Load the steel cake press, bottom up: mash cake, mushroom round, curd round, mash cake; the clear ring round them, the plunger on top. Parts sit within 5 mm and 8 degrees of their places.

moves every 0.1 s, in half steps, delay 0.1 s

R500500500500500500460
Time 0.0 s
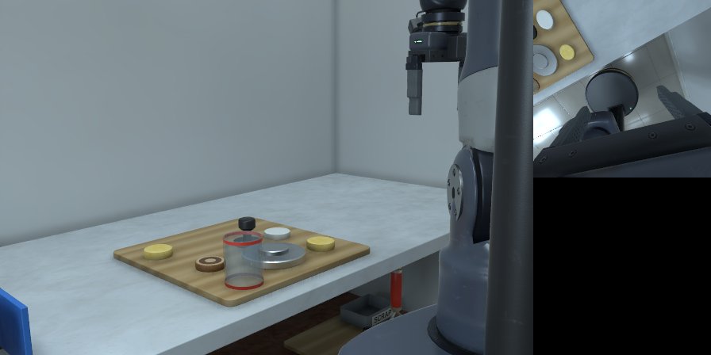C511 R576526494500600500584500555110e570450411

R491508500500496500460
R477524502500490500460
R457544502500480500500
R438562504500472500500
R426572505500466500500
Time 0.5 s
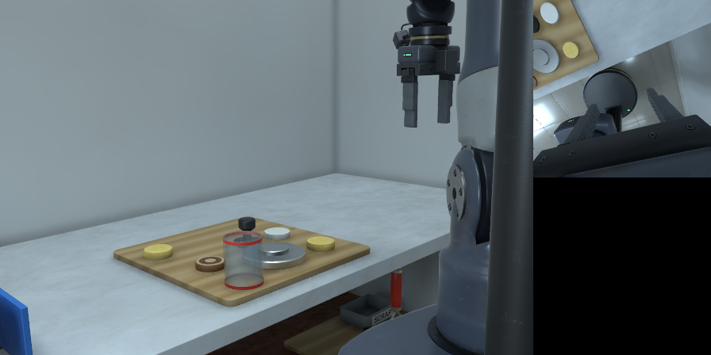C511 R567535495500600500575500566071e569450414

R422576507500466500500
R423578505501466502500
R423578505501464502500
R421578505500464500500
R421578505500464500500
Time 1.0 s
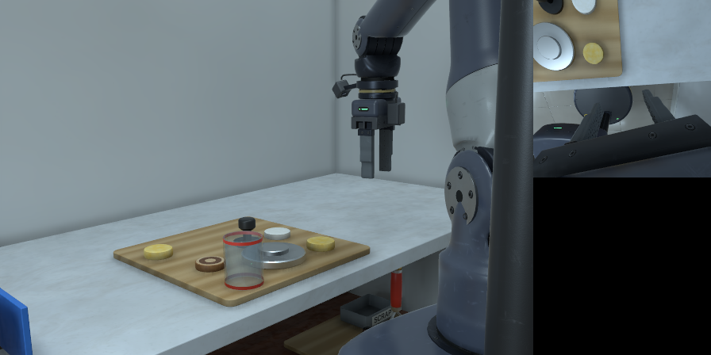C511 R545556496501600500549500587067e563453427

R424578506501464502500
R427576505501466502500
R438564504501472502500
R456546505501480502500
R477524502500488500500
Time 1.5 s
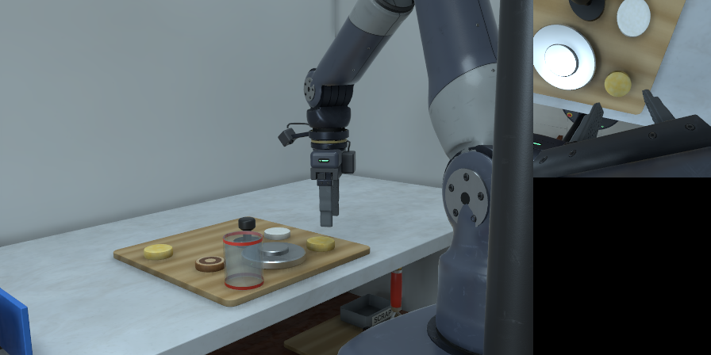C511 R527575498500600500522500597067e553459441

R491508500
hold
hold
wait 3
R503498501
hold
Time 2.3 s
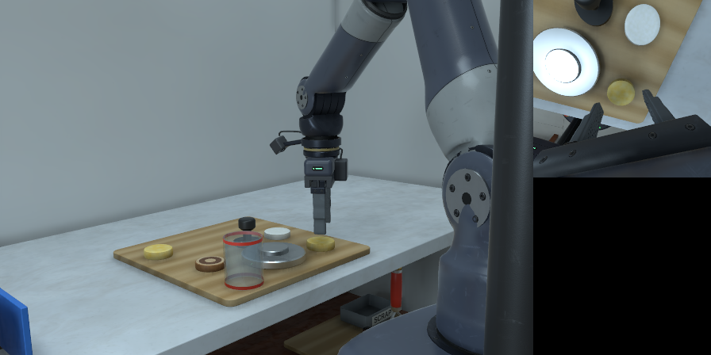C511 R526576498501600500520500598067e552460442

R502498499
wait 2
R499506498
R495518498501500502497
R495526498
R497528499500500500496
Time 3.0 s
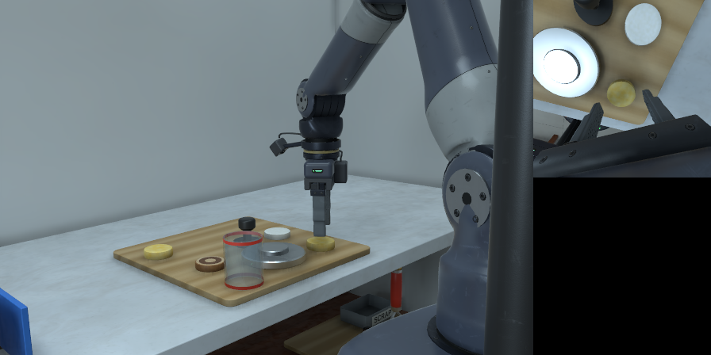C511 R525579498500600500520500598064e551461444

R499526498
R500522500500500500497
R500512500
R500504500500500500497
hold
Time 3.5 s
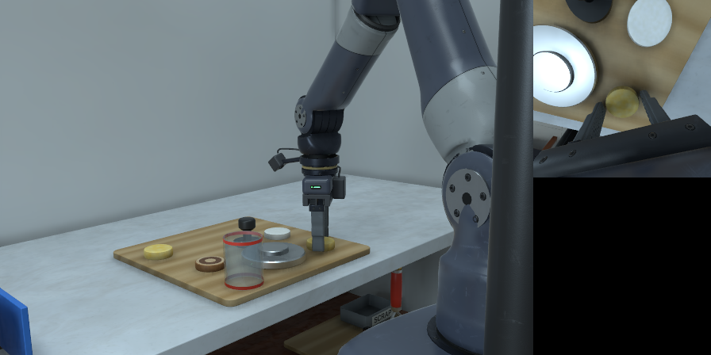C511 R525585498500600500520500598056e549463447

R502500499500500500497
hold
R502498499501500502497
hold
R501498497500500500497
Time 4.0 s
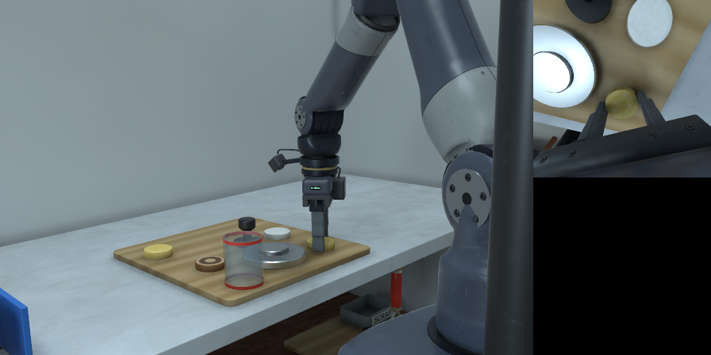C511 R525585498500600500520500598051e550463447

hold
hold
hold
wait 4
R500500500500500500497
R500500500500500500496
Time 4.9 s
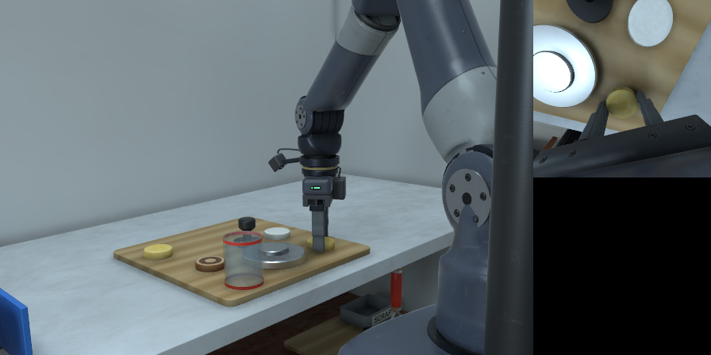C511 R525585497500600500520500598048e549463447

R502498499500500500509
R502498499500500500497
hold
hold
R502500499500500500496
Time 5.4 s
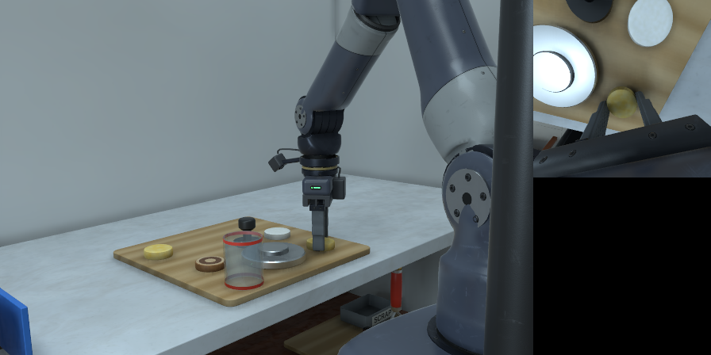C511 R525585497500600500520500598044e549463447

R502500499500500500509
R502500499500500500497
R500500500500500500509
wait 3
R499482498
R490464493
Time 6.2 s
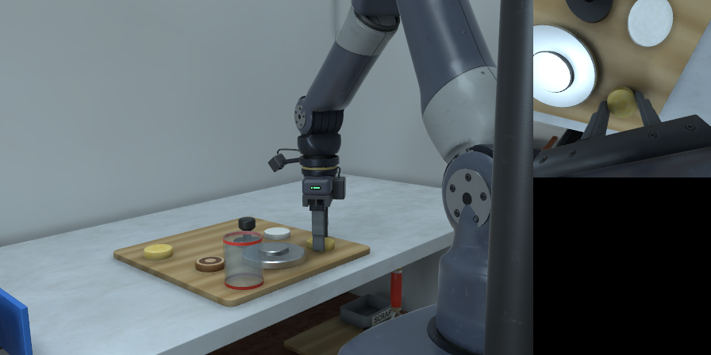C511 R525583497500600500520500598044e550462446

R468454477
R442456460
R427470452
R427484450
R440496459
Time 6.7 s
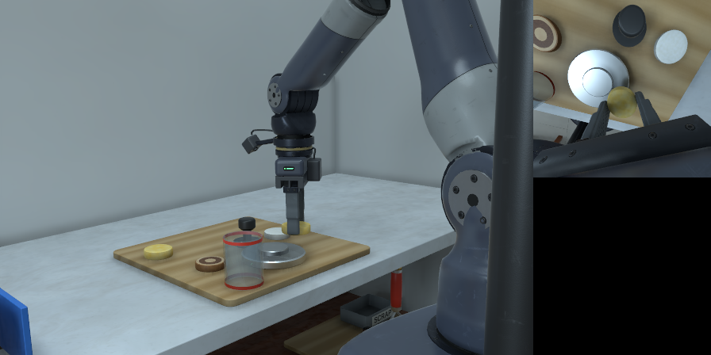C511 R509574487501600500520500598044e546459436

R462504474
R481506487
hold
hold
hold
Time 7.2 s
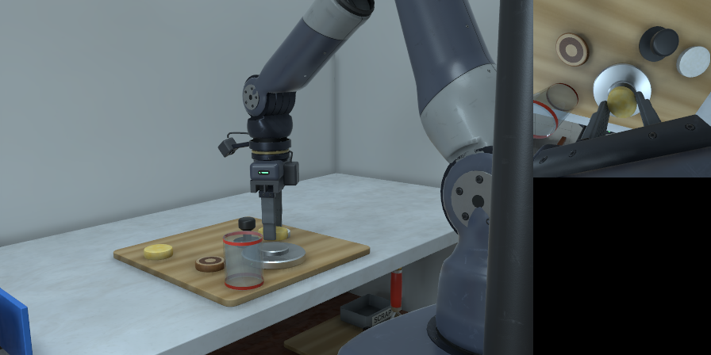C511 R504575484500600500520500598044e544459435

R502508499
R501516497
R501518497
R502514499500500500523
R500508500
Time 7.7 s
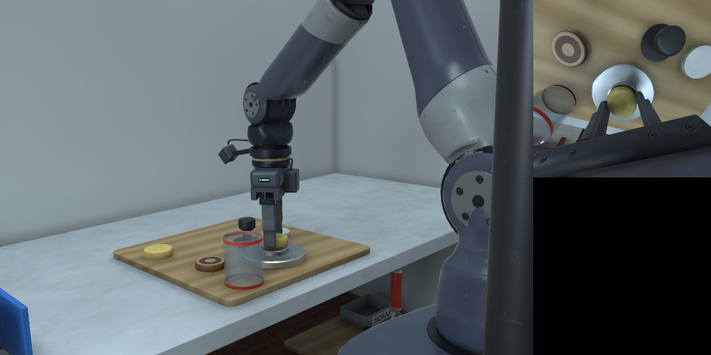C511 R504579483500600500520500598047e542460437

hold
hold
hold
hold
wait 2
R500480500
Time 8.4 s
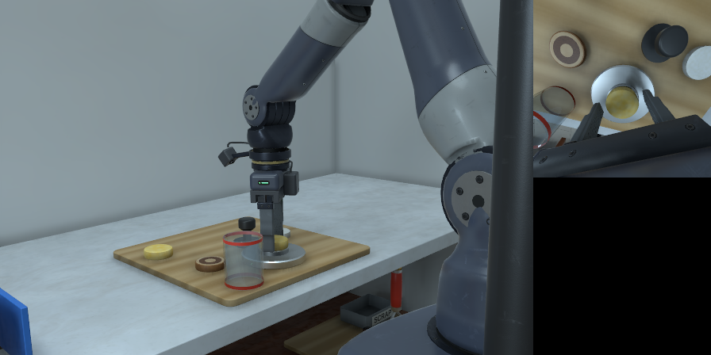C511 R503579483500600500520500598067e542461437

R492464497
R463468486
R430482477
R409500469
R406516468
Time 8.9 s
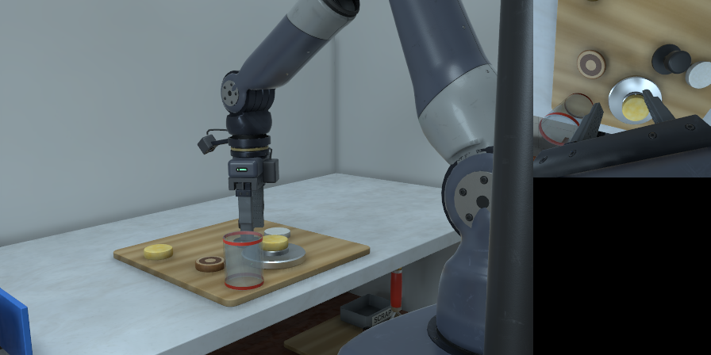C511 R490574479501600500520500598067e537461434

R422522474
R449518484
R476508491
hold
hold
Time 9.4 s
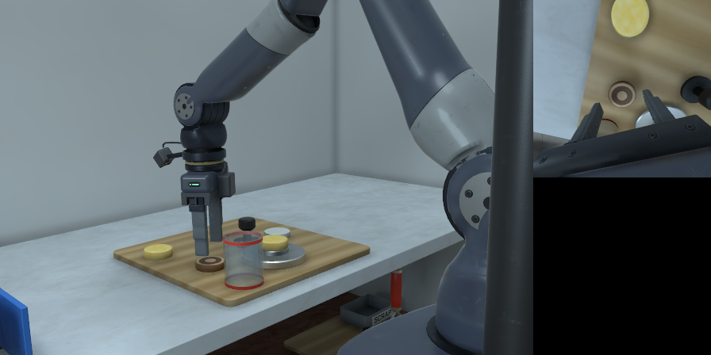C511 R477577475501600500520500598067e529465435

R503500501501500502500
hold
hold
R504514498500500500497
R504530498500500500496
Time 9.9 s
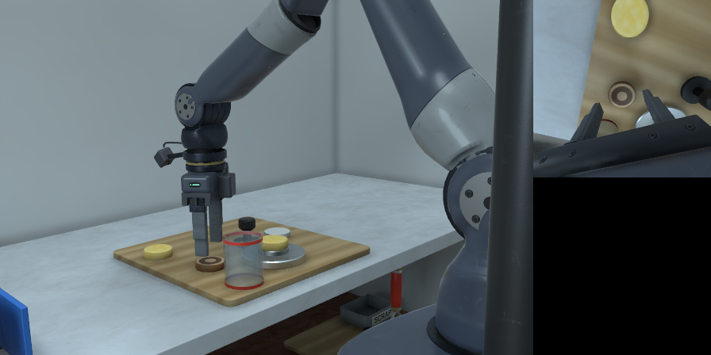C511 R477579475500600500520500598064e529465435

R502532499
R502526499500500500497
R502516499
R502504499500500500497
hold
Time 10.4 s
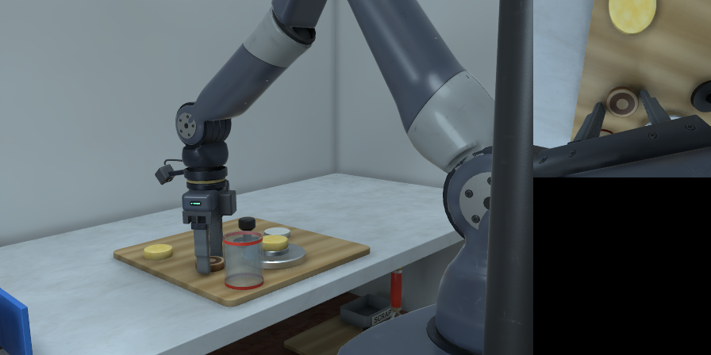C511 R477585474500600500520500598057e526468437

R502498499500500500497
hold
R502498499501500502497
hold
R502498499500500500497
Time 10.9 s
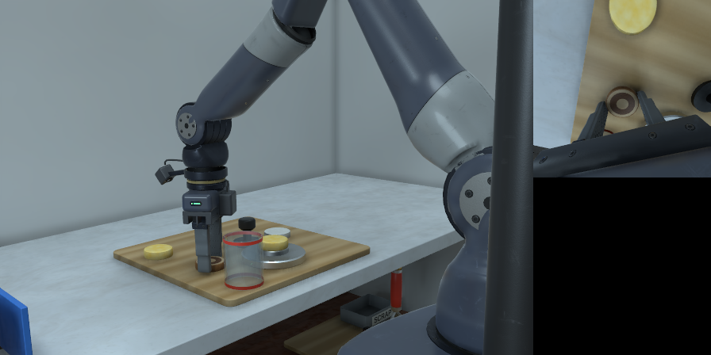C511 R477585474500600500520500598051e526467437

hold
hold
hold
R507480501
R516458506
R544446515
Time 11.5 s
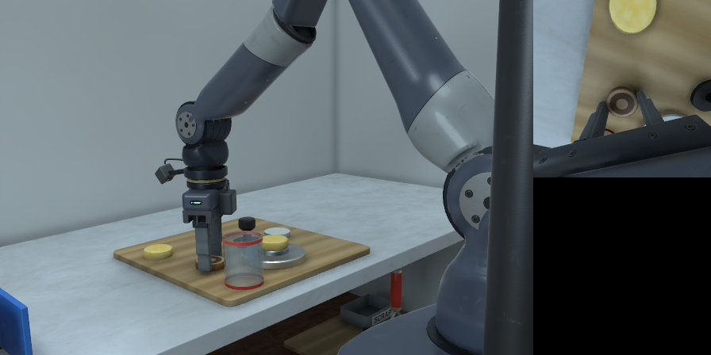C511 R478582475500600500520500598049e529466436

R574446523
R592456528
R593472530
R577488524
R553500515
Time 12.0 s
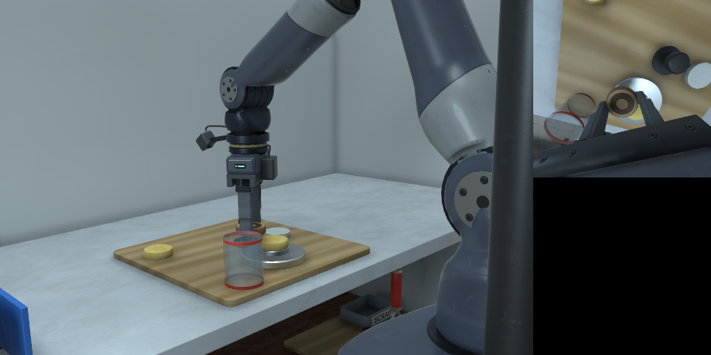C511 R499571482500600500520500598049e544458433

R527502507
hold
hold
hold
hold
R501508502
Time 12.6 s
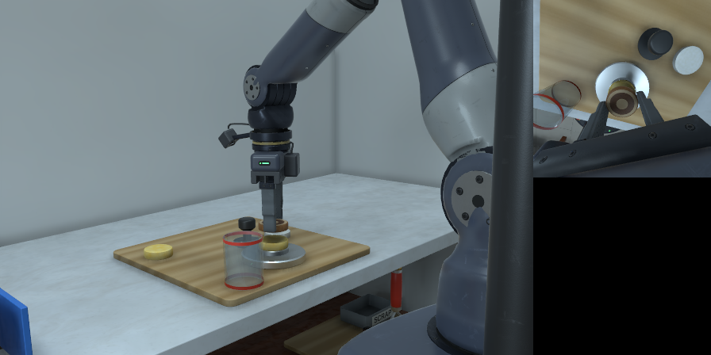C511 R504571483500600500520500598049e545458433

R501518502
R500520500
R502514499498500501518
R502508499
hold
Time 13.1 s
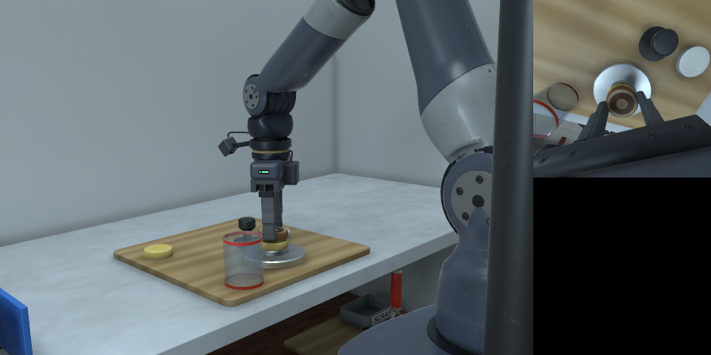C511 R504575483500600499520501598053e544459436

hold
hold
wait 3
R501482502
R502466510
R504464538
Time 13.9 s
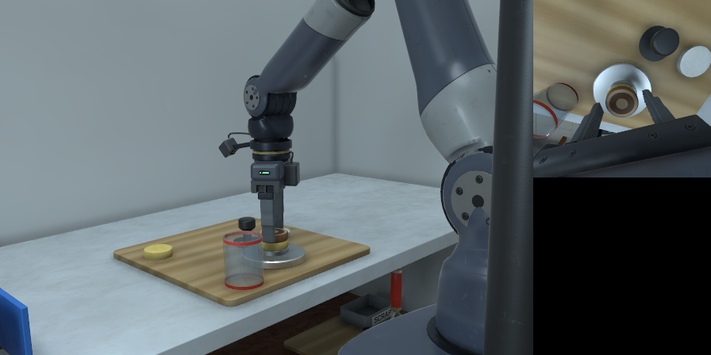C511 R504573484500600499520501598067e545458435

R506472570
R507488592
R508506595
R508524593
R506534585
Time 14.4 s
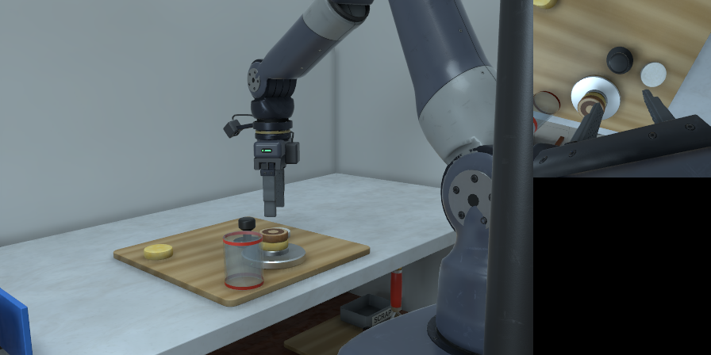C511 R505570505500600499520501598067e543466448

R505536559
R505530535
R502516514
hold
hold
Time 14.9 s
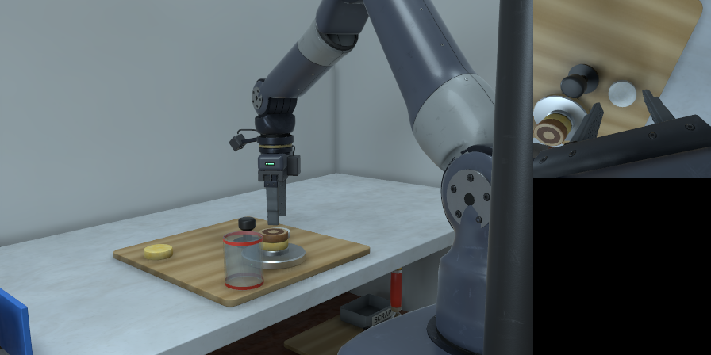C511 R506578517500600499520501598067e541472456

hold
hold
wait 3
R499516498500500500497
R499532498502500499496
R499536498
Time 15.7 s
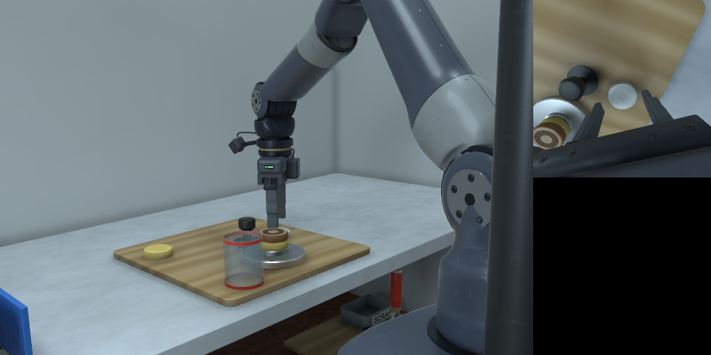C511 R505581517500600500520500598063e540473457

R501526497501500502497
R502514499
R502504499500500500497
hold
R501498497500500500497
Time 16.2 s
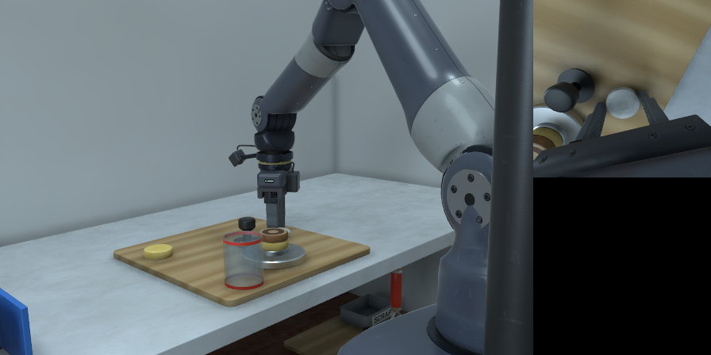C511 R505585517500600500520500598057e539474458

R502498499
R502498499500500500497
hold
R502498499500500500497
hold
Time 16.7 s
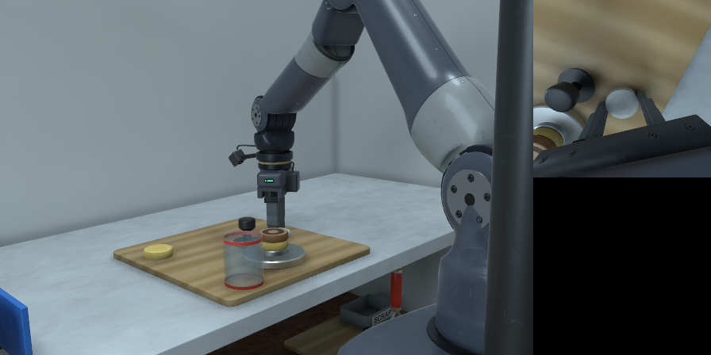C511 R505585517500600500520500598050e539474458

hold
hold
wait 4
R501500497500500500497
R501500497500500500496
R502498499500500500509
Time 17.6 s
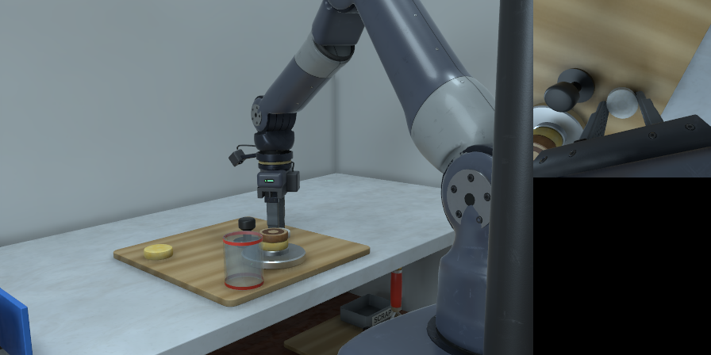C511 R505585517500600500520500598047e539474458

R502498499500500500497
hold
hold
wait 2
R501482497500500500496
R500462491500500500509
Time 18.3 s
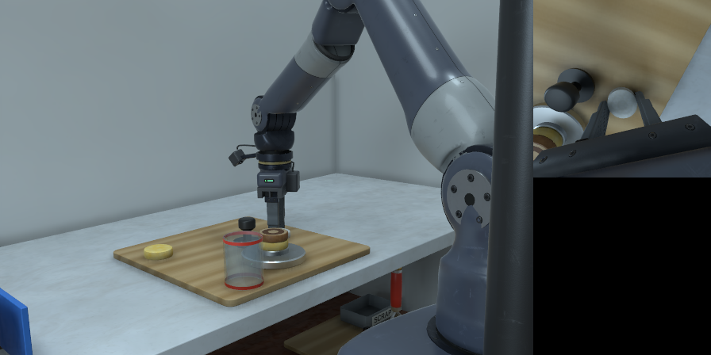C511 R505585517500600500520500598045e539474458

R498446468501500502497
R498440442500500500509
R496444420
R496458409
R496474405
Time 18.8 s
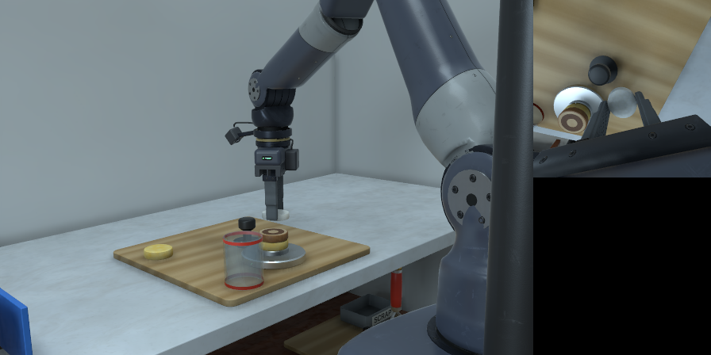C511 R504571503500600501520499598044e543462443

R498484409
R498494428
R498502453
R500504476
hold
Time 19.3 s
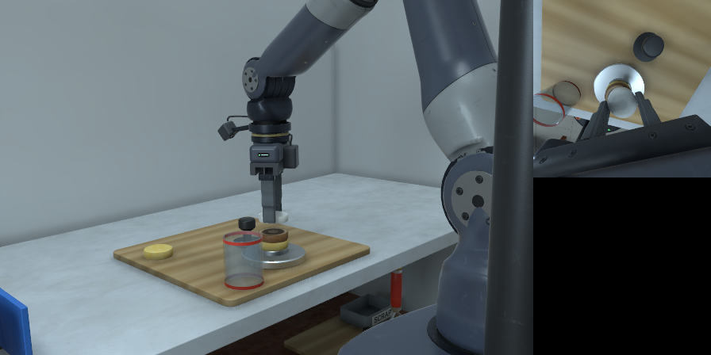C511 R503569484500600500520500598044e546457432

hold
hold
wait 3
R501500502
hold
hold
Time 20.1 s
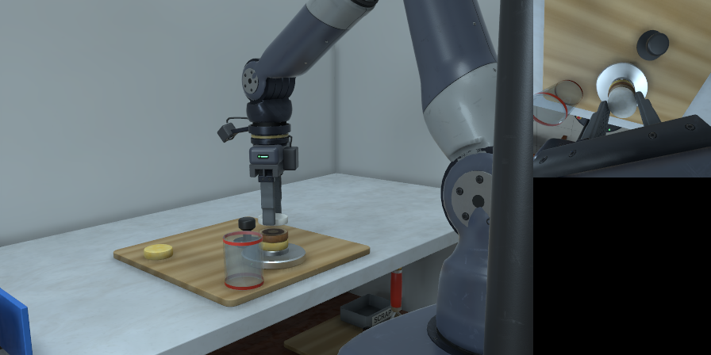C511 R503569484500600500520500598044e546457433

hold
R501508497
R499516498
R499518498
R502516499500500500523
hold
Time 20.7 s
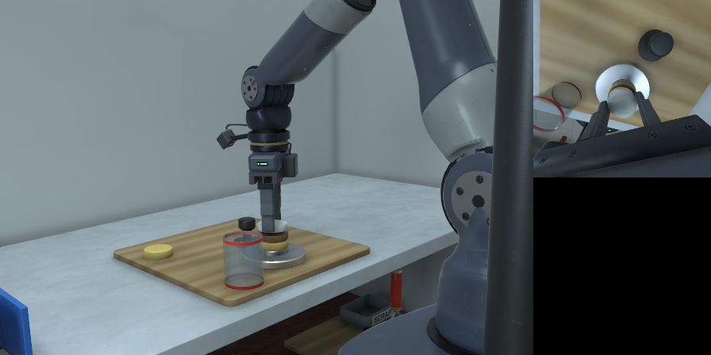C511 R503573483500600500520500598045e544458434

hold
hold
R500500500
hold
hold
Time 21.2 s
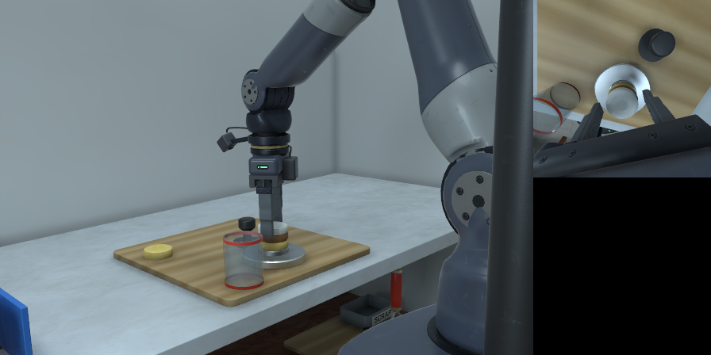C511 R503573483500600500520500598067e544459434

R502498499
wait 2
R498484501
R487470501
R457476507
R428494511
R406510515
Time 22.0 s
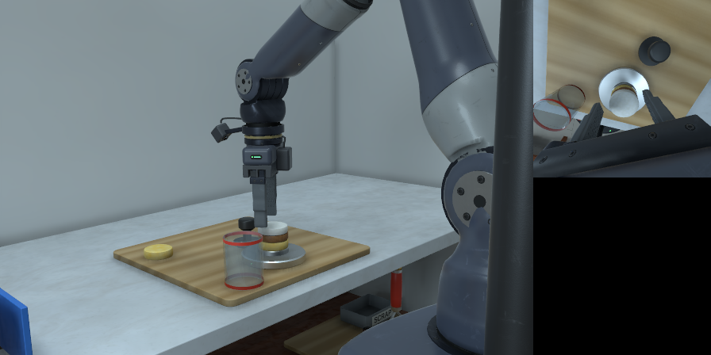C511 R496569484500600500520500598067e541460435

R397518516
R396522517
R395522515
R399522515
R406520515
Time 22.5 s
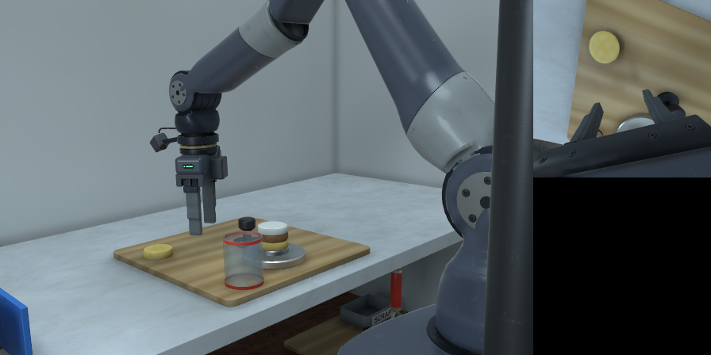C511 R468574489501600500520500598067e522474443

R424514513
R449506508
R477500504
R496498500
R502498499
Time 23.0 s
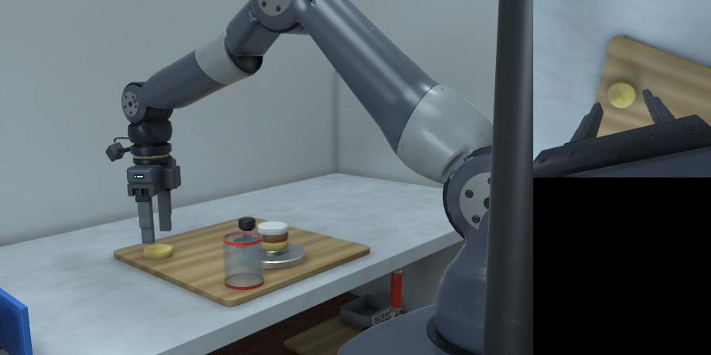C511 R453577491501600500520500598067e514482446

hold
R502502499501500502497
R504516498
R503530497500500500497
R501534497
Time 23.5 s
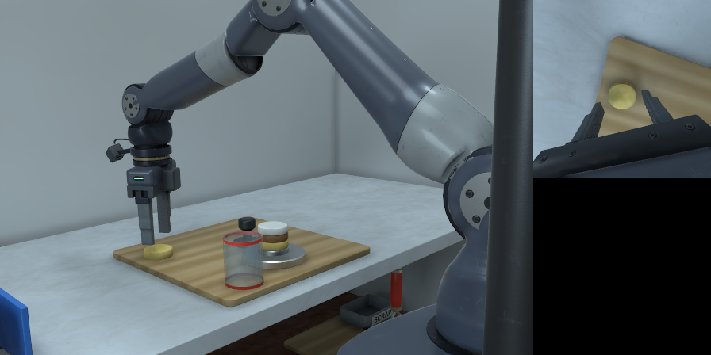C511 R453580491500600500520500598061e513483446

R502528499500500500497
R503514501
R502504499501500502497
hold
R502498499500500500497
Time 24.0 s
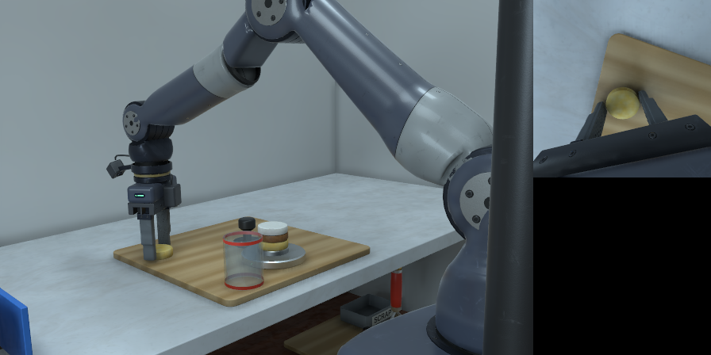C511 R452585491500600500520500598055e512484447

hold
R504498498500500500497
hold
hold
R503498501
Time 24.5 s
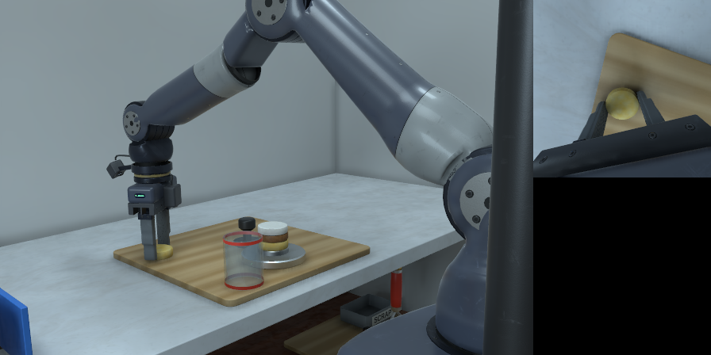C511 R452585491500600500520500598050e512484447

hold
hold
R502498499500500500497
R502498499500500500496
R502498499500500500509
R502498499500500500497
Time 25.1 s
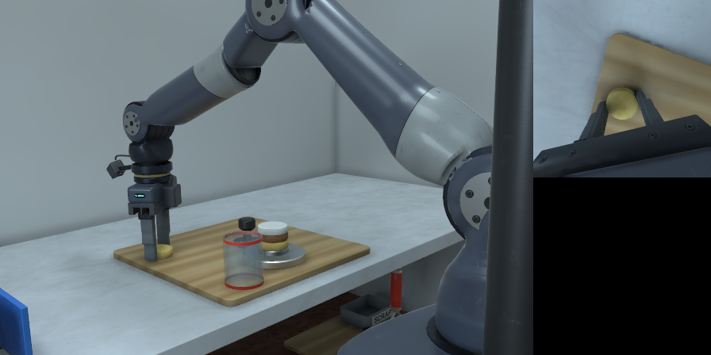C511 R452585491500600500520500598048e512485447

hold
hold
R502498499499500503496
R502498499499500503509
R504498498500500500497
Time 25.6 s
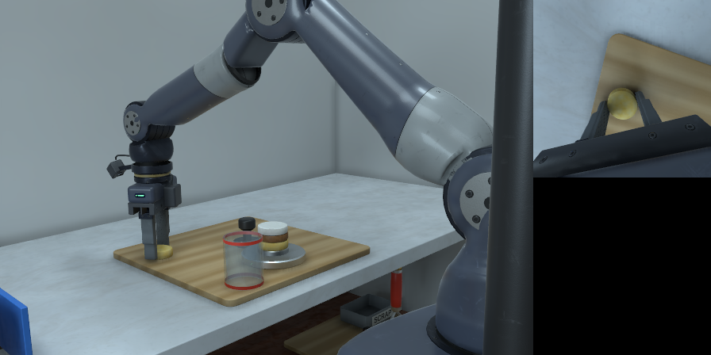C511 R452585491499600500520500598045e512484447

R502498499500500500496
R502498499500500500509
R502498499500500500497
hold
hold
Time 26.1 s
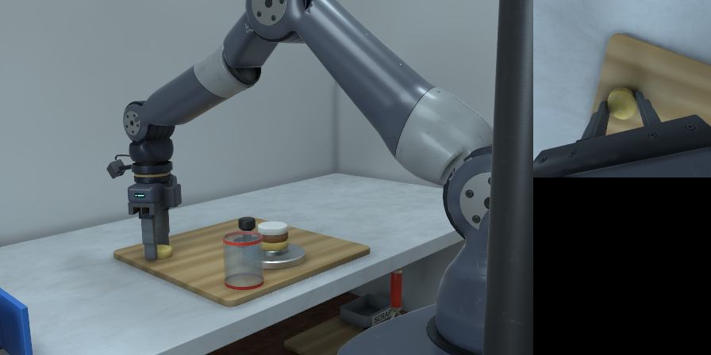C511 R452585491500600500520500598043e512485447

R504498498500500500496
R504498498500500500509
R504498498500500500497
R502498499500500500496
R502498499500500500509
hold
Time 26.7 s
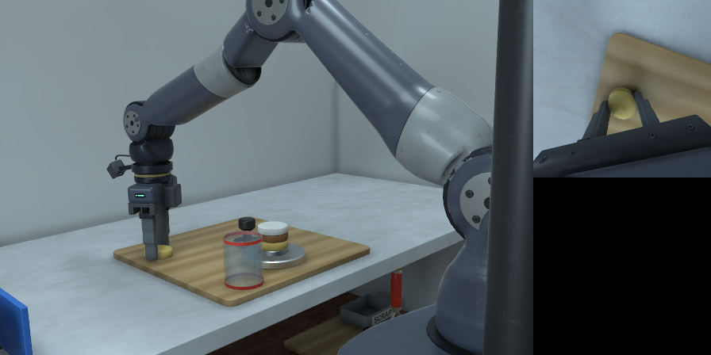C511 R452585491500600500520500598041e512484447

R502498499500500500497
R502498499500500500509
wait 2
R504480500
R508462498
R527448496
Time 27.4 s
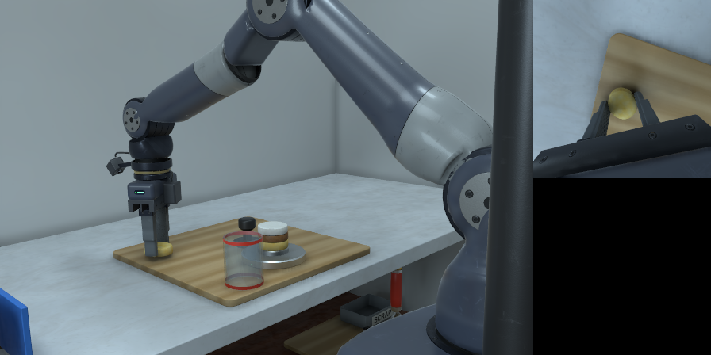C511 R453581491500600500520500598042e513483446

R549440493
R572444489
R586456487
R593470486
R596478485
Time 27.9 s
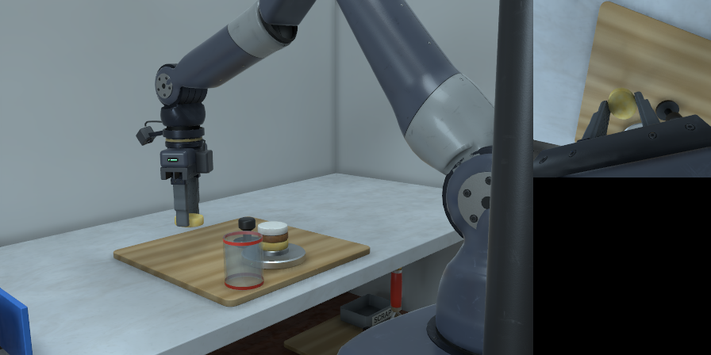C511 R472569488500600500520500598042e528468440

R596484485
R597486486
R595490487
R586494487
R568496489
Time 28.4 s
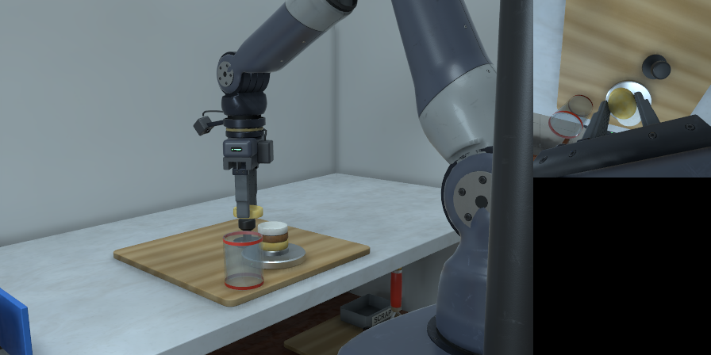C511 R497566484500600500520500598042e544458433

R545498493
R523500496
R508500498
hold
hold
R500508500
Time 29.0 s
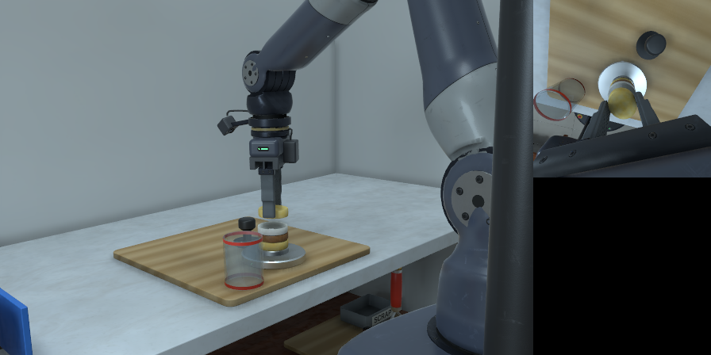C511 R503566483500600500520500598042e547457431

R500516500
R500518500
R500514500501500502525
R500506500
hold
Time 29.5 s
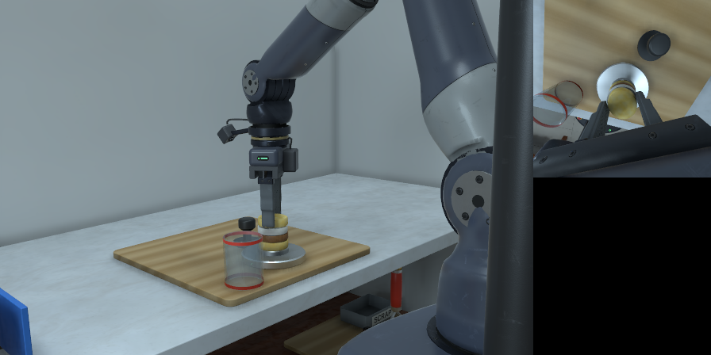C511 R503570483499600500521500598056e546458433

hold
R502500499
hold
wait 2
R502484499
R500468496
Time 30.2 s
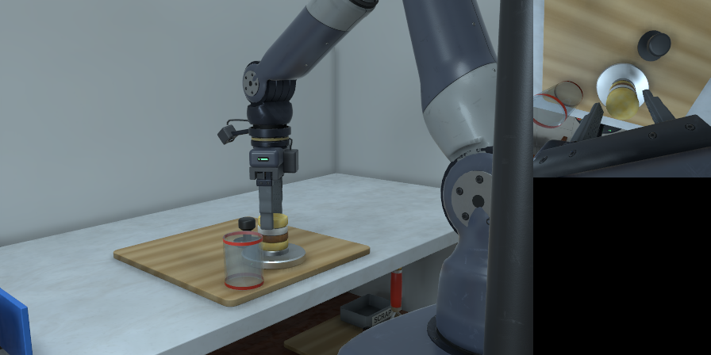C511 R503569483499600500520500598067e546457432

R492462477
R484468455500500500509
R474478433
R470488419
R469496417
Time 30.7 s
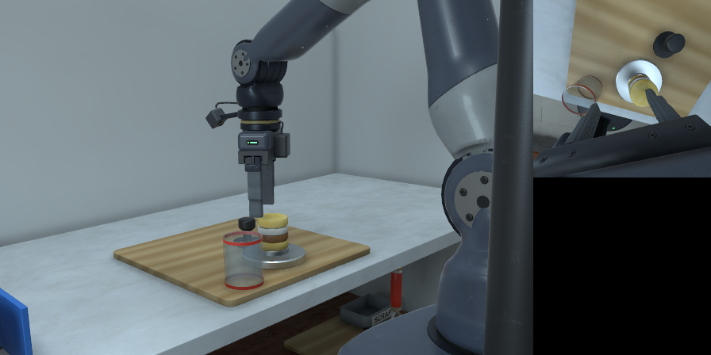C511 R498561470500600500520500598076e549454423

R470500424
R477502440
R486502460
R493500481
hold
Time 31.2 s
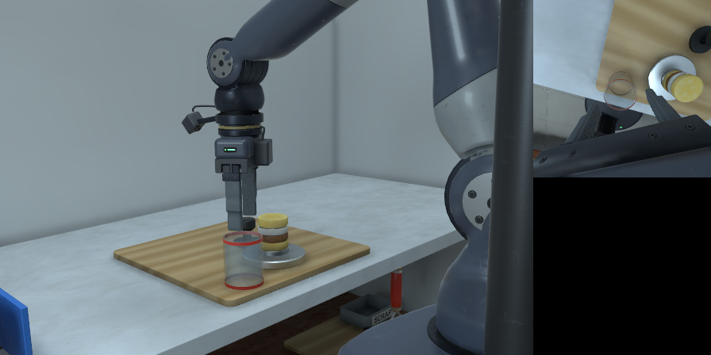C511 R492562456500600500520500598076e549453418

hold
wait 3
R501500502
hold
hold
hold
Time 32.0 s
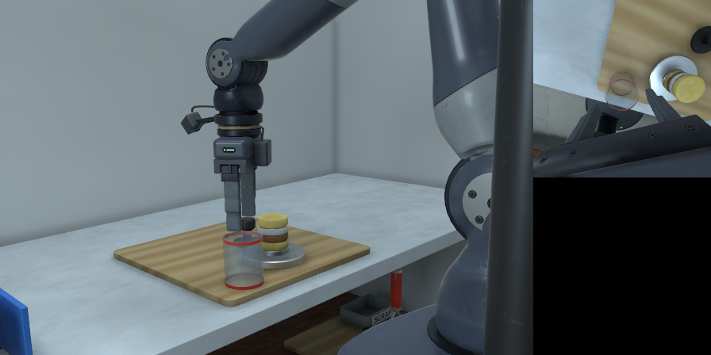C511 R492562456499600500521500598076e549453418

R502518499
R501538497
R502548499
R502544499
R502536499
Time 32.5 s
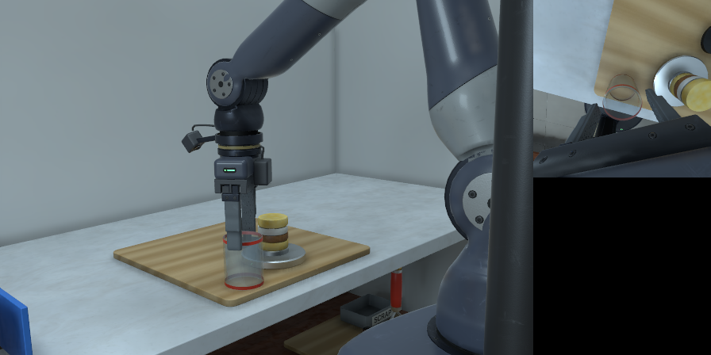C511 R492571456499600500521500598076e544455421

R502528499
R501514502
hold
hold
R502498499500500500482
hold
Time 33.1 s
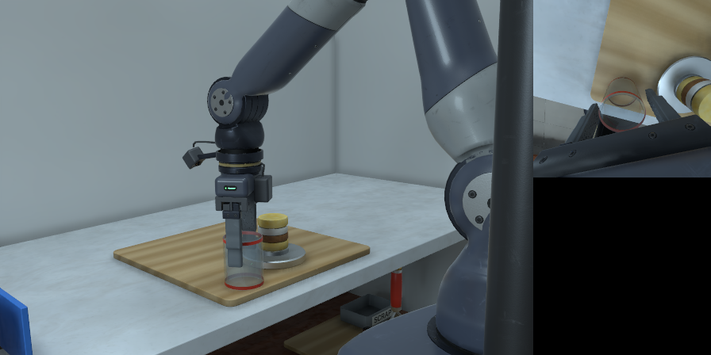C511 R492575456499600500521500598076e542456423

hold
hold
hold
hold
R503480501
R502458505
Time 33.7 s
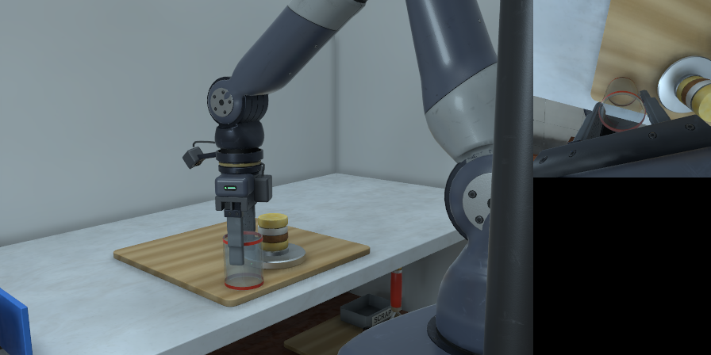C511 R492575456500600500520500598060e543455422

R509434520
R517420536
R526420556
R533432573
R538452584
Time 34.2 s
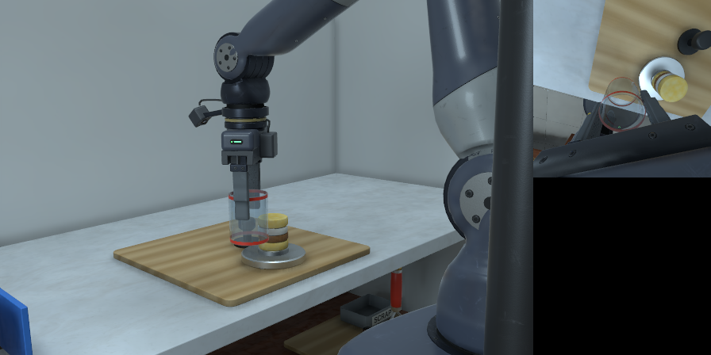C511 R496556466499600500520500598060e552453420

R536470584
R529492568
R521508545
R510508522
hold
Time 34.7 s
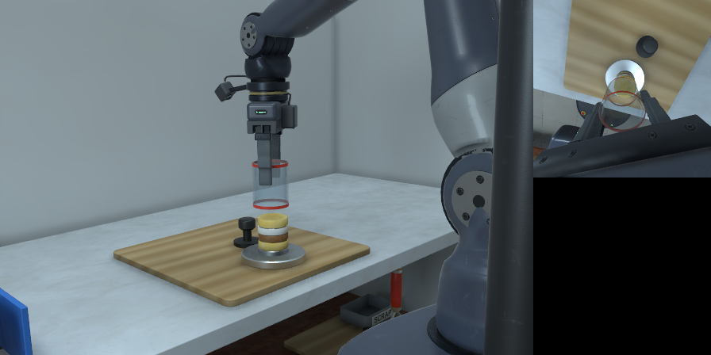C511 R503552483499600500520501598060e552454426

R503500501
R502500499
R502502499
R500514500
R500528500
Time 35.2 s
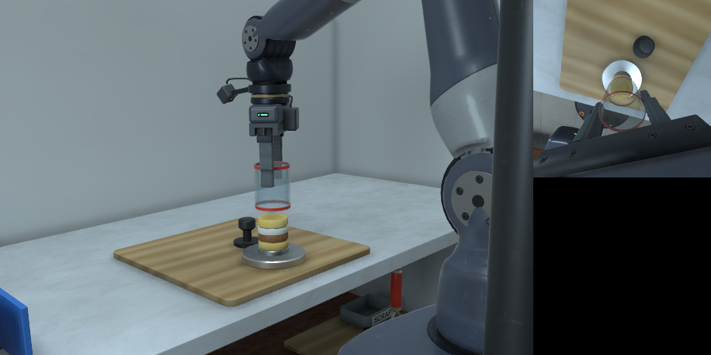C511 R503554484500600500520500598060e551454426

R501538497
R502542499
R502542499
R502542499
R500540500
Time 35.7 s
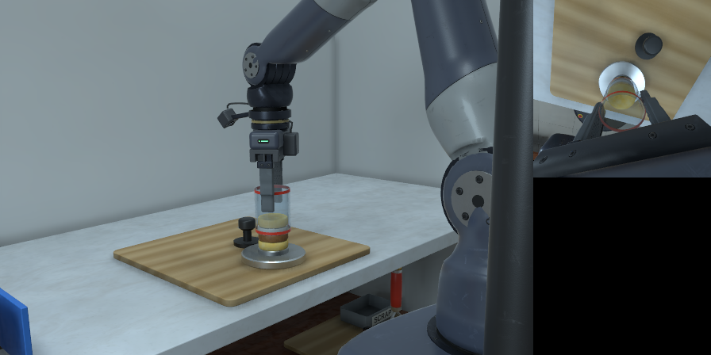C511 R503565484500600500520500598060e547456431

R500534500
R502526499
R502516499
R502508499
hold
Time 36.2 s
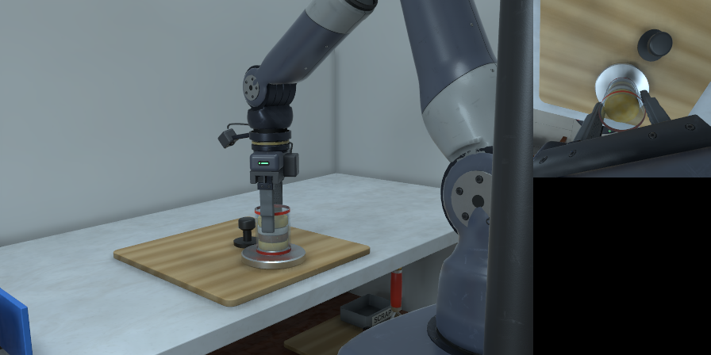C511 R503572484500600500520500598060e545458434

hold
R502500499500500500516
hold
hold
hold
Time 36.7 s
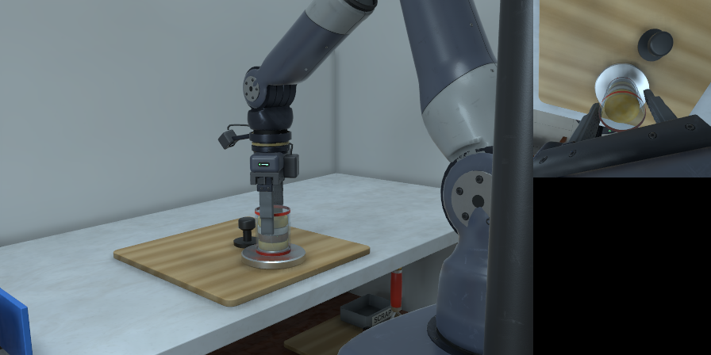C511 R503572484500600500520500598076e545458434

hold
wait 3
R502482499
R501464502
R499452503
R496450511
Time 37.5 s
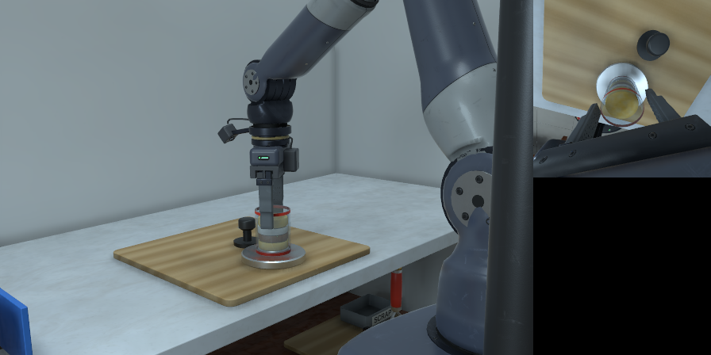C511 R503567484500600500520500598076e547457431

R484460532
R469474558500500500472
R461494573
R458510576
R467520561
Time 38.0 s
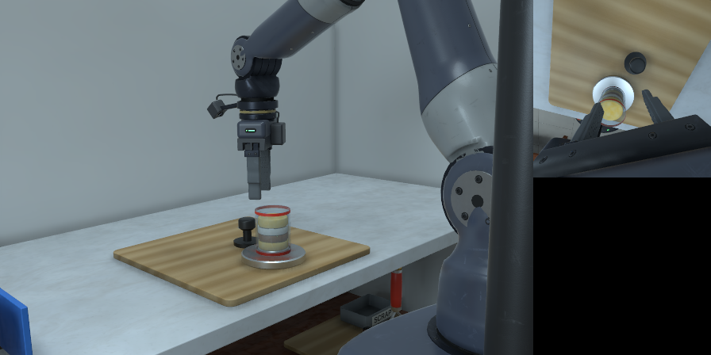C511 R496560497500600500520500598057e541462440

R478526543
R490532522
R498532505
R502520499
hold
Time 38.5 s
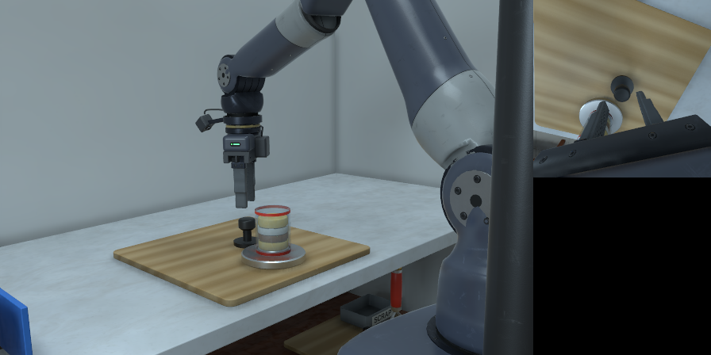C511 R491568505500600500520500598048e537467447

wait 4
R501498497
hold
hold
hold
R502512499
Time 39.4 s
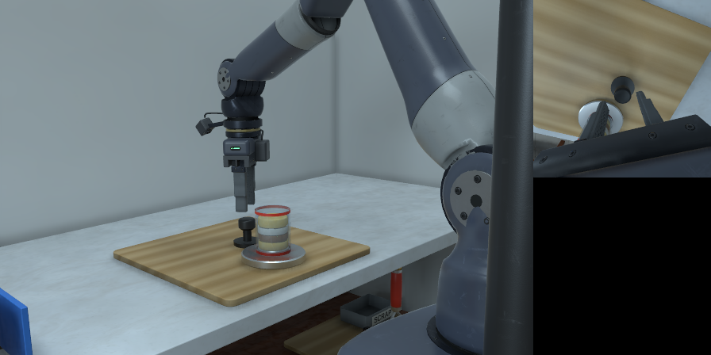C511 R491568505500600500520500598048e537467447

R502526499
R504534498
R503534497
R501530497
R500520500
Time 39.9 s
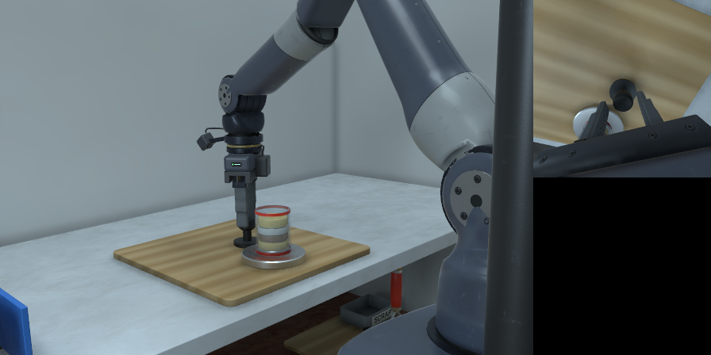C511 R491577505500600500520500598048e535470450

R502510499
hold
hold
R502498499500500500481
hold
hold
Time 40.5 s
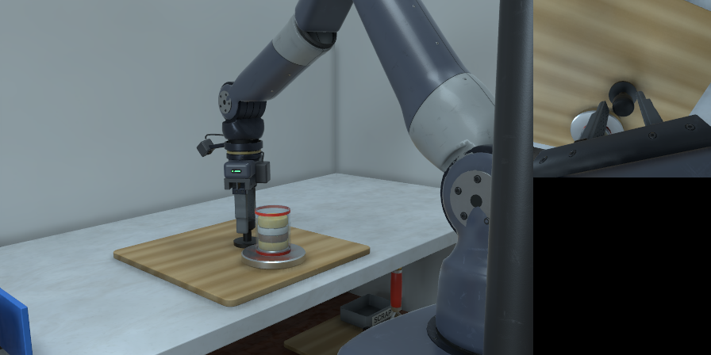C511 R491578505500600500520500598038e534471450

hold
hold
hold
R502480499
R504456498
R506430493
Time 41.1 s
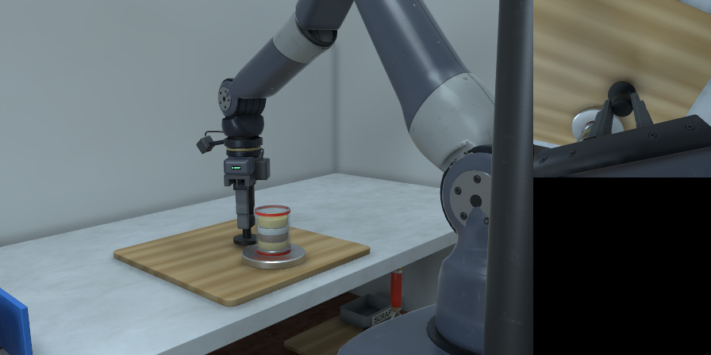C511 R491574505500600500520500598031e535469448

R510412484
R519406465
R530418446
R541444431
R545472425
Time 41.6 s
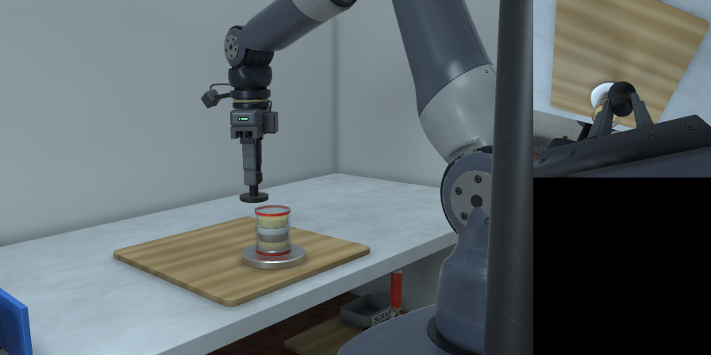C511 R498553494500600500520500598031e546458434

R536490435
R526498455
R515502475
hold
hold
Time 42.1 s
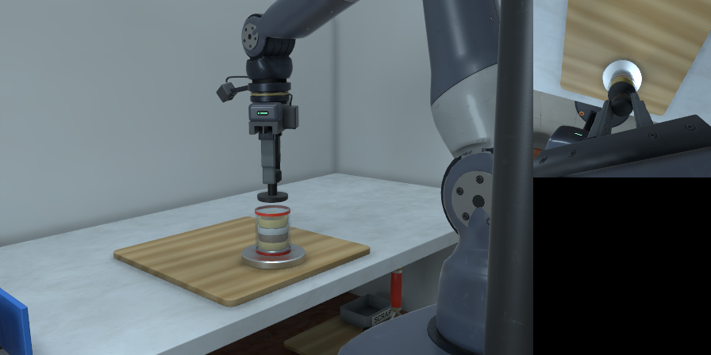C511 R504552483500600500520500598031e552454425

hold
hold
hold
R500510500
R499520498
R501524497
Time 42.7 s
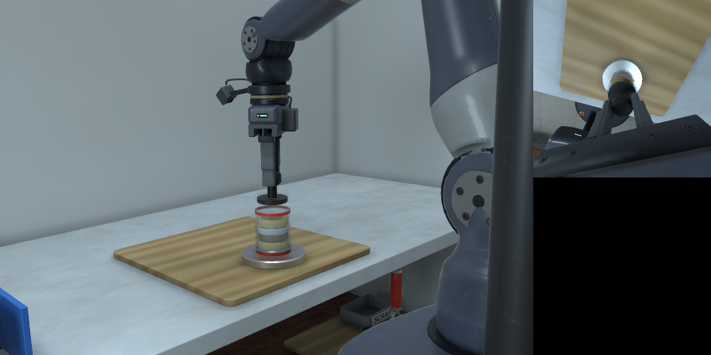C511 R503554483500600500520500598031e551454426

R502524499
R503520501
R502514499
R502508499
hold
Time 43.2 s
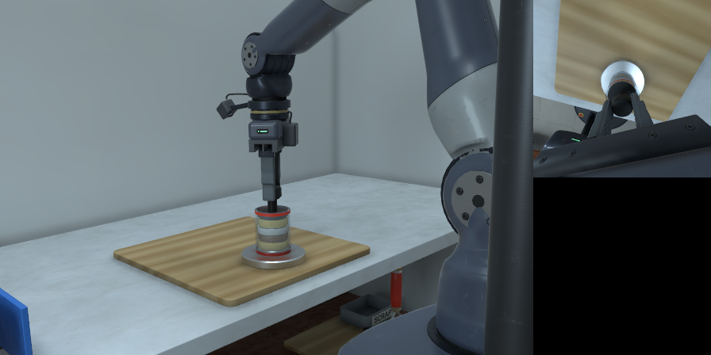C511 R503559483500600500520500598031e549455428

hold
R502500499500500500517
hold
hold
hold
hold
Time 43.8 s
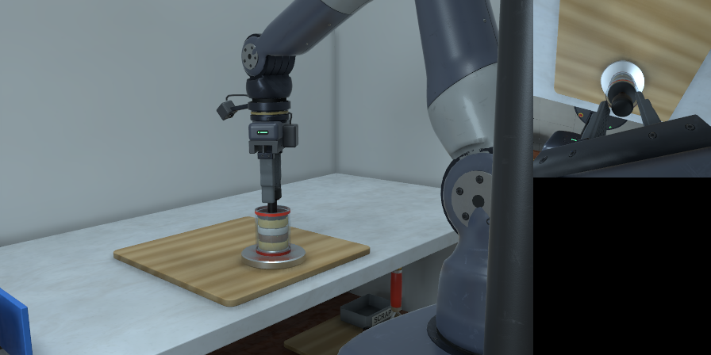C511 R503559483500600500520500598048e549455428

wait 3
R500482500
R504464498
R510446489
R520434477
R531436462
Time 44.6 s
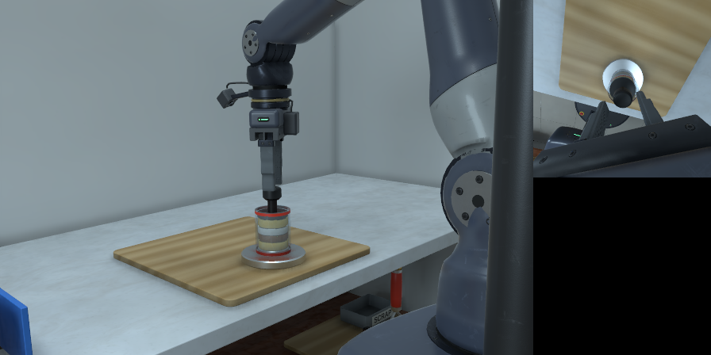C511 R505550482500600500520500598048e554453422

R538450454
R535468457
R526484470
R513494485
hold
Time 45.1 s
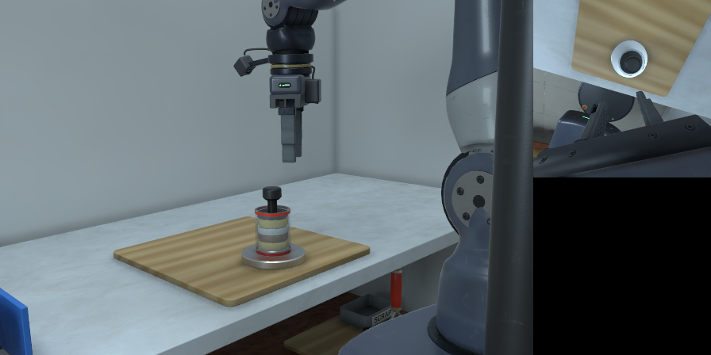C511 R513540472500600500520500598048e563450411

hold
hold
R502498499
hold
hold
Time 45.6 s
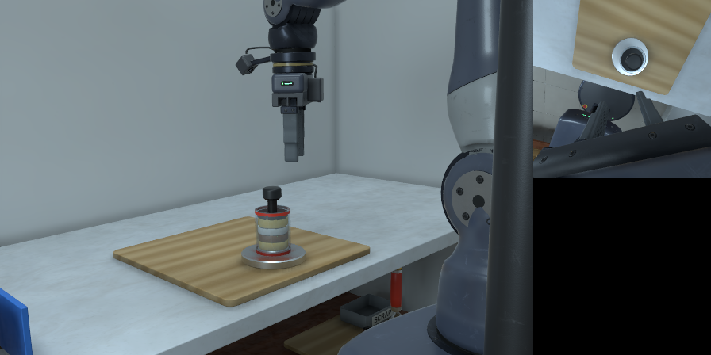C511 R513540472500600500520500598048e563450411

hold
hold
hold
hold
hold
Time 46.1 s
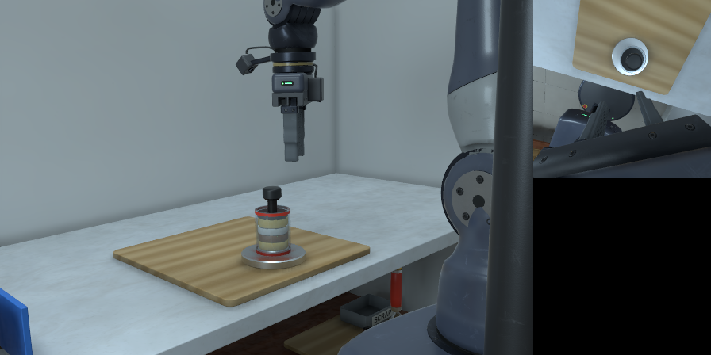C511 R513540472500600500520500598048e563450411

hold
hold
hold
hold
hold
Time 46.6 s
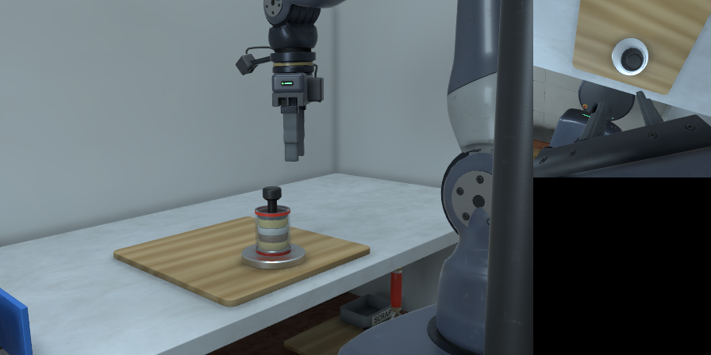C511 R513540472500600500520500598048e563450411

done
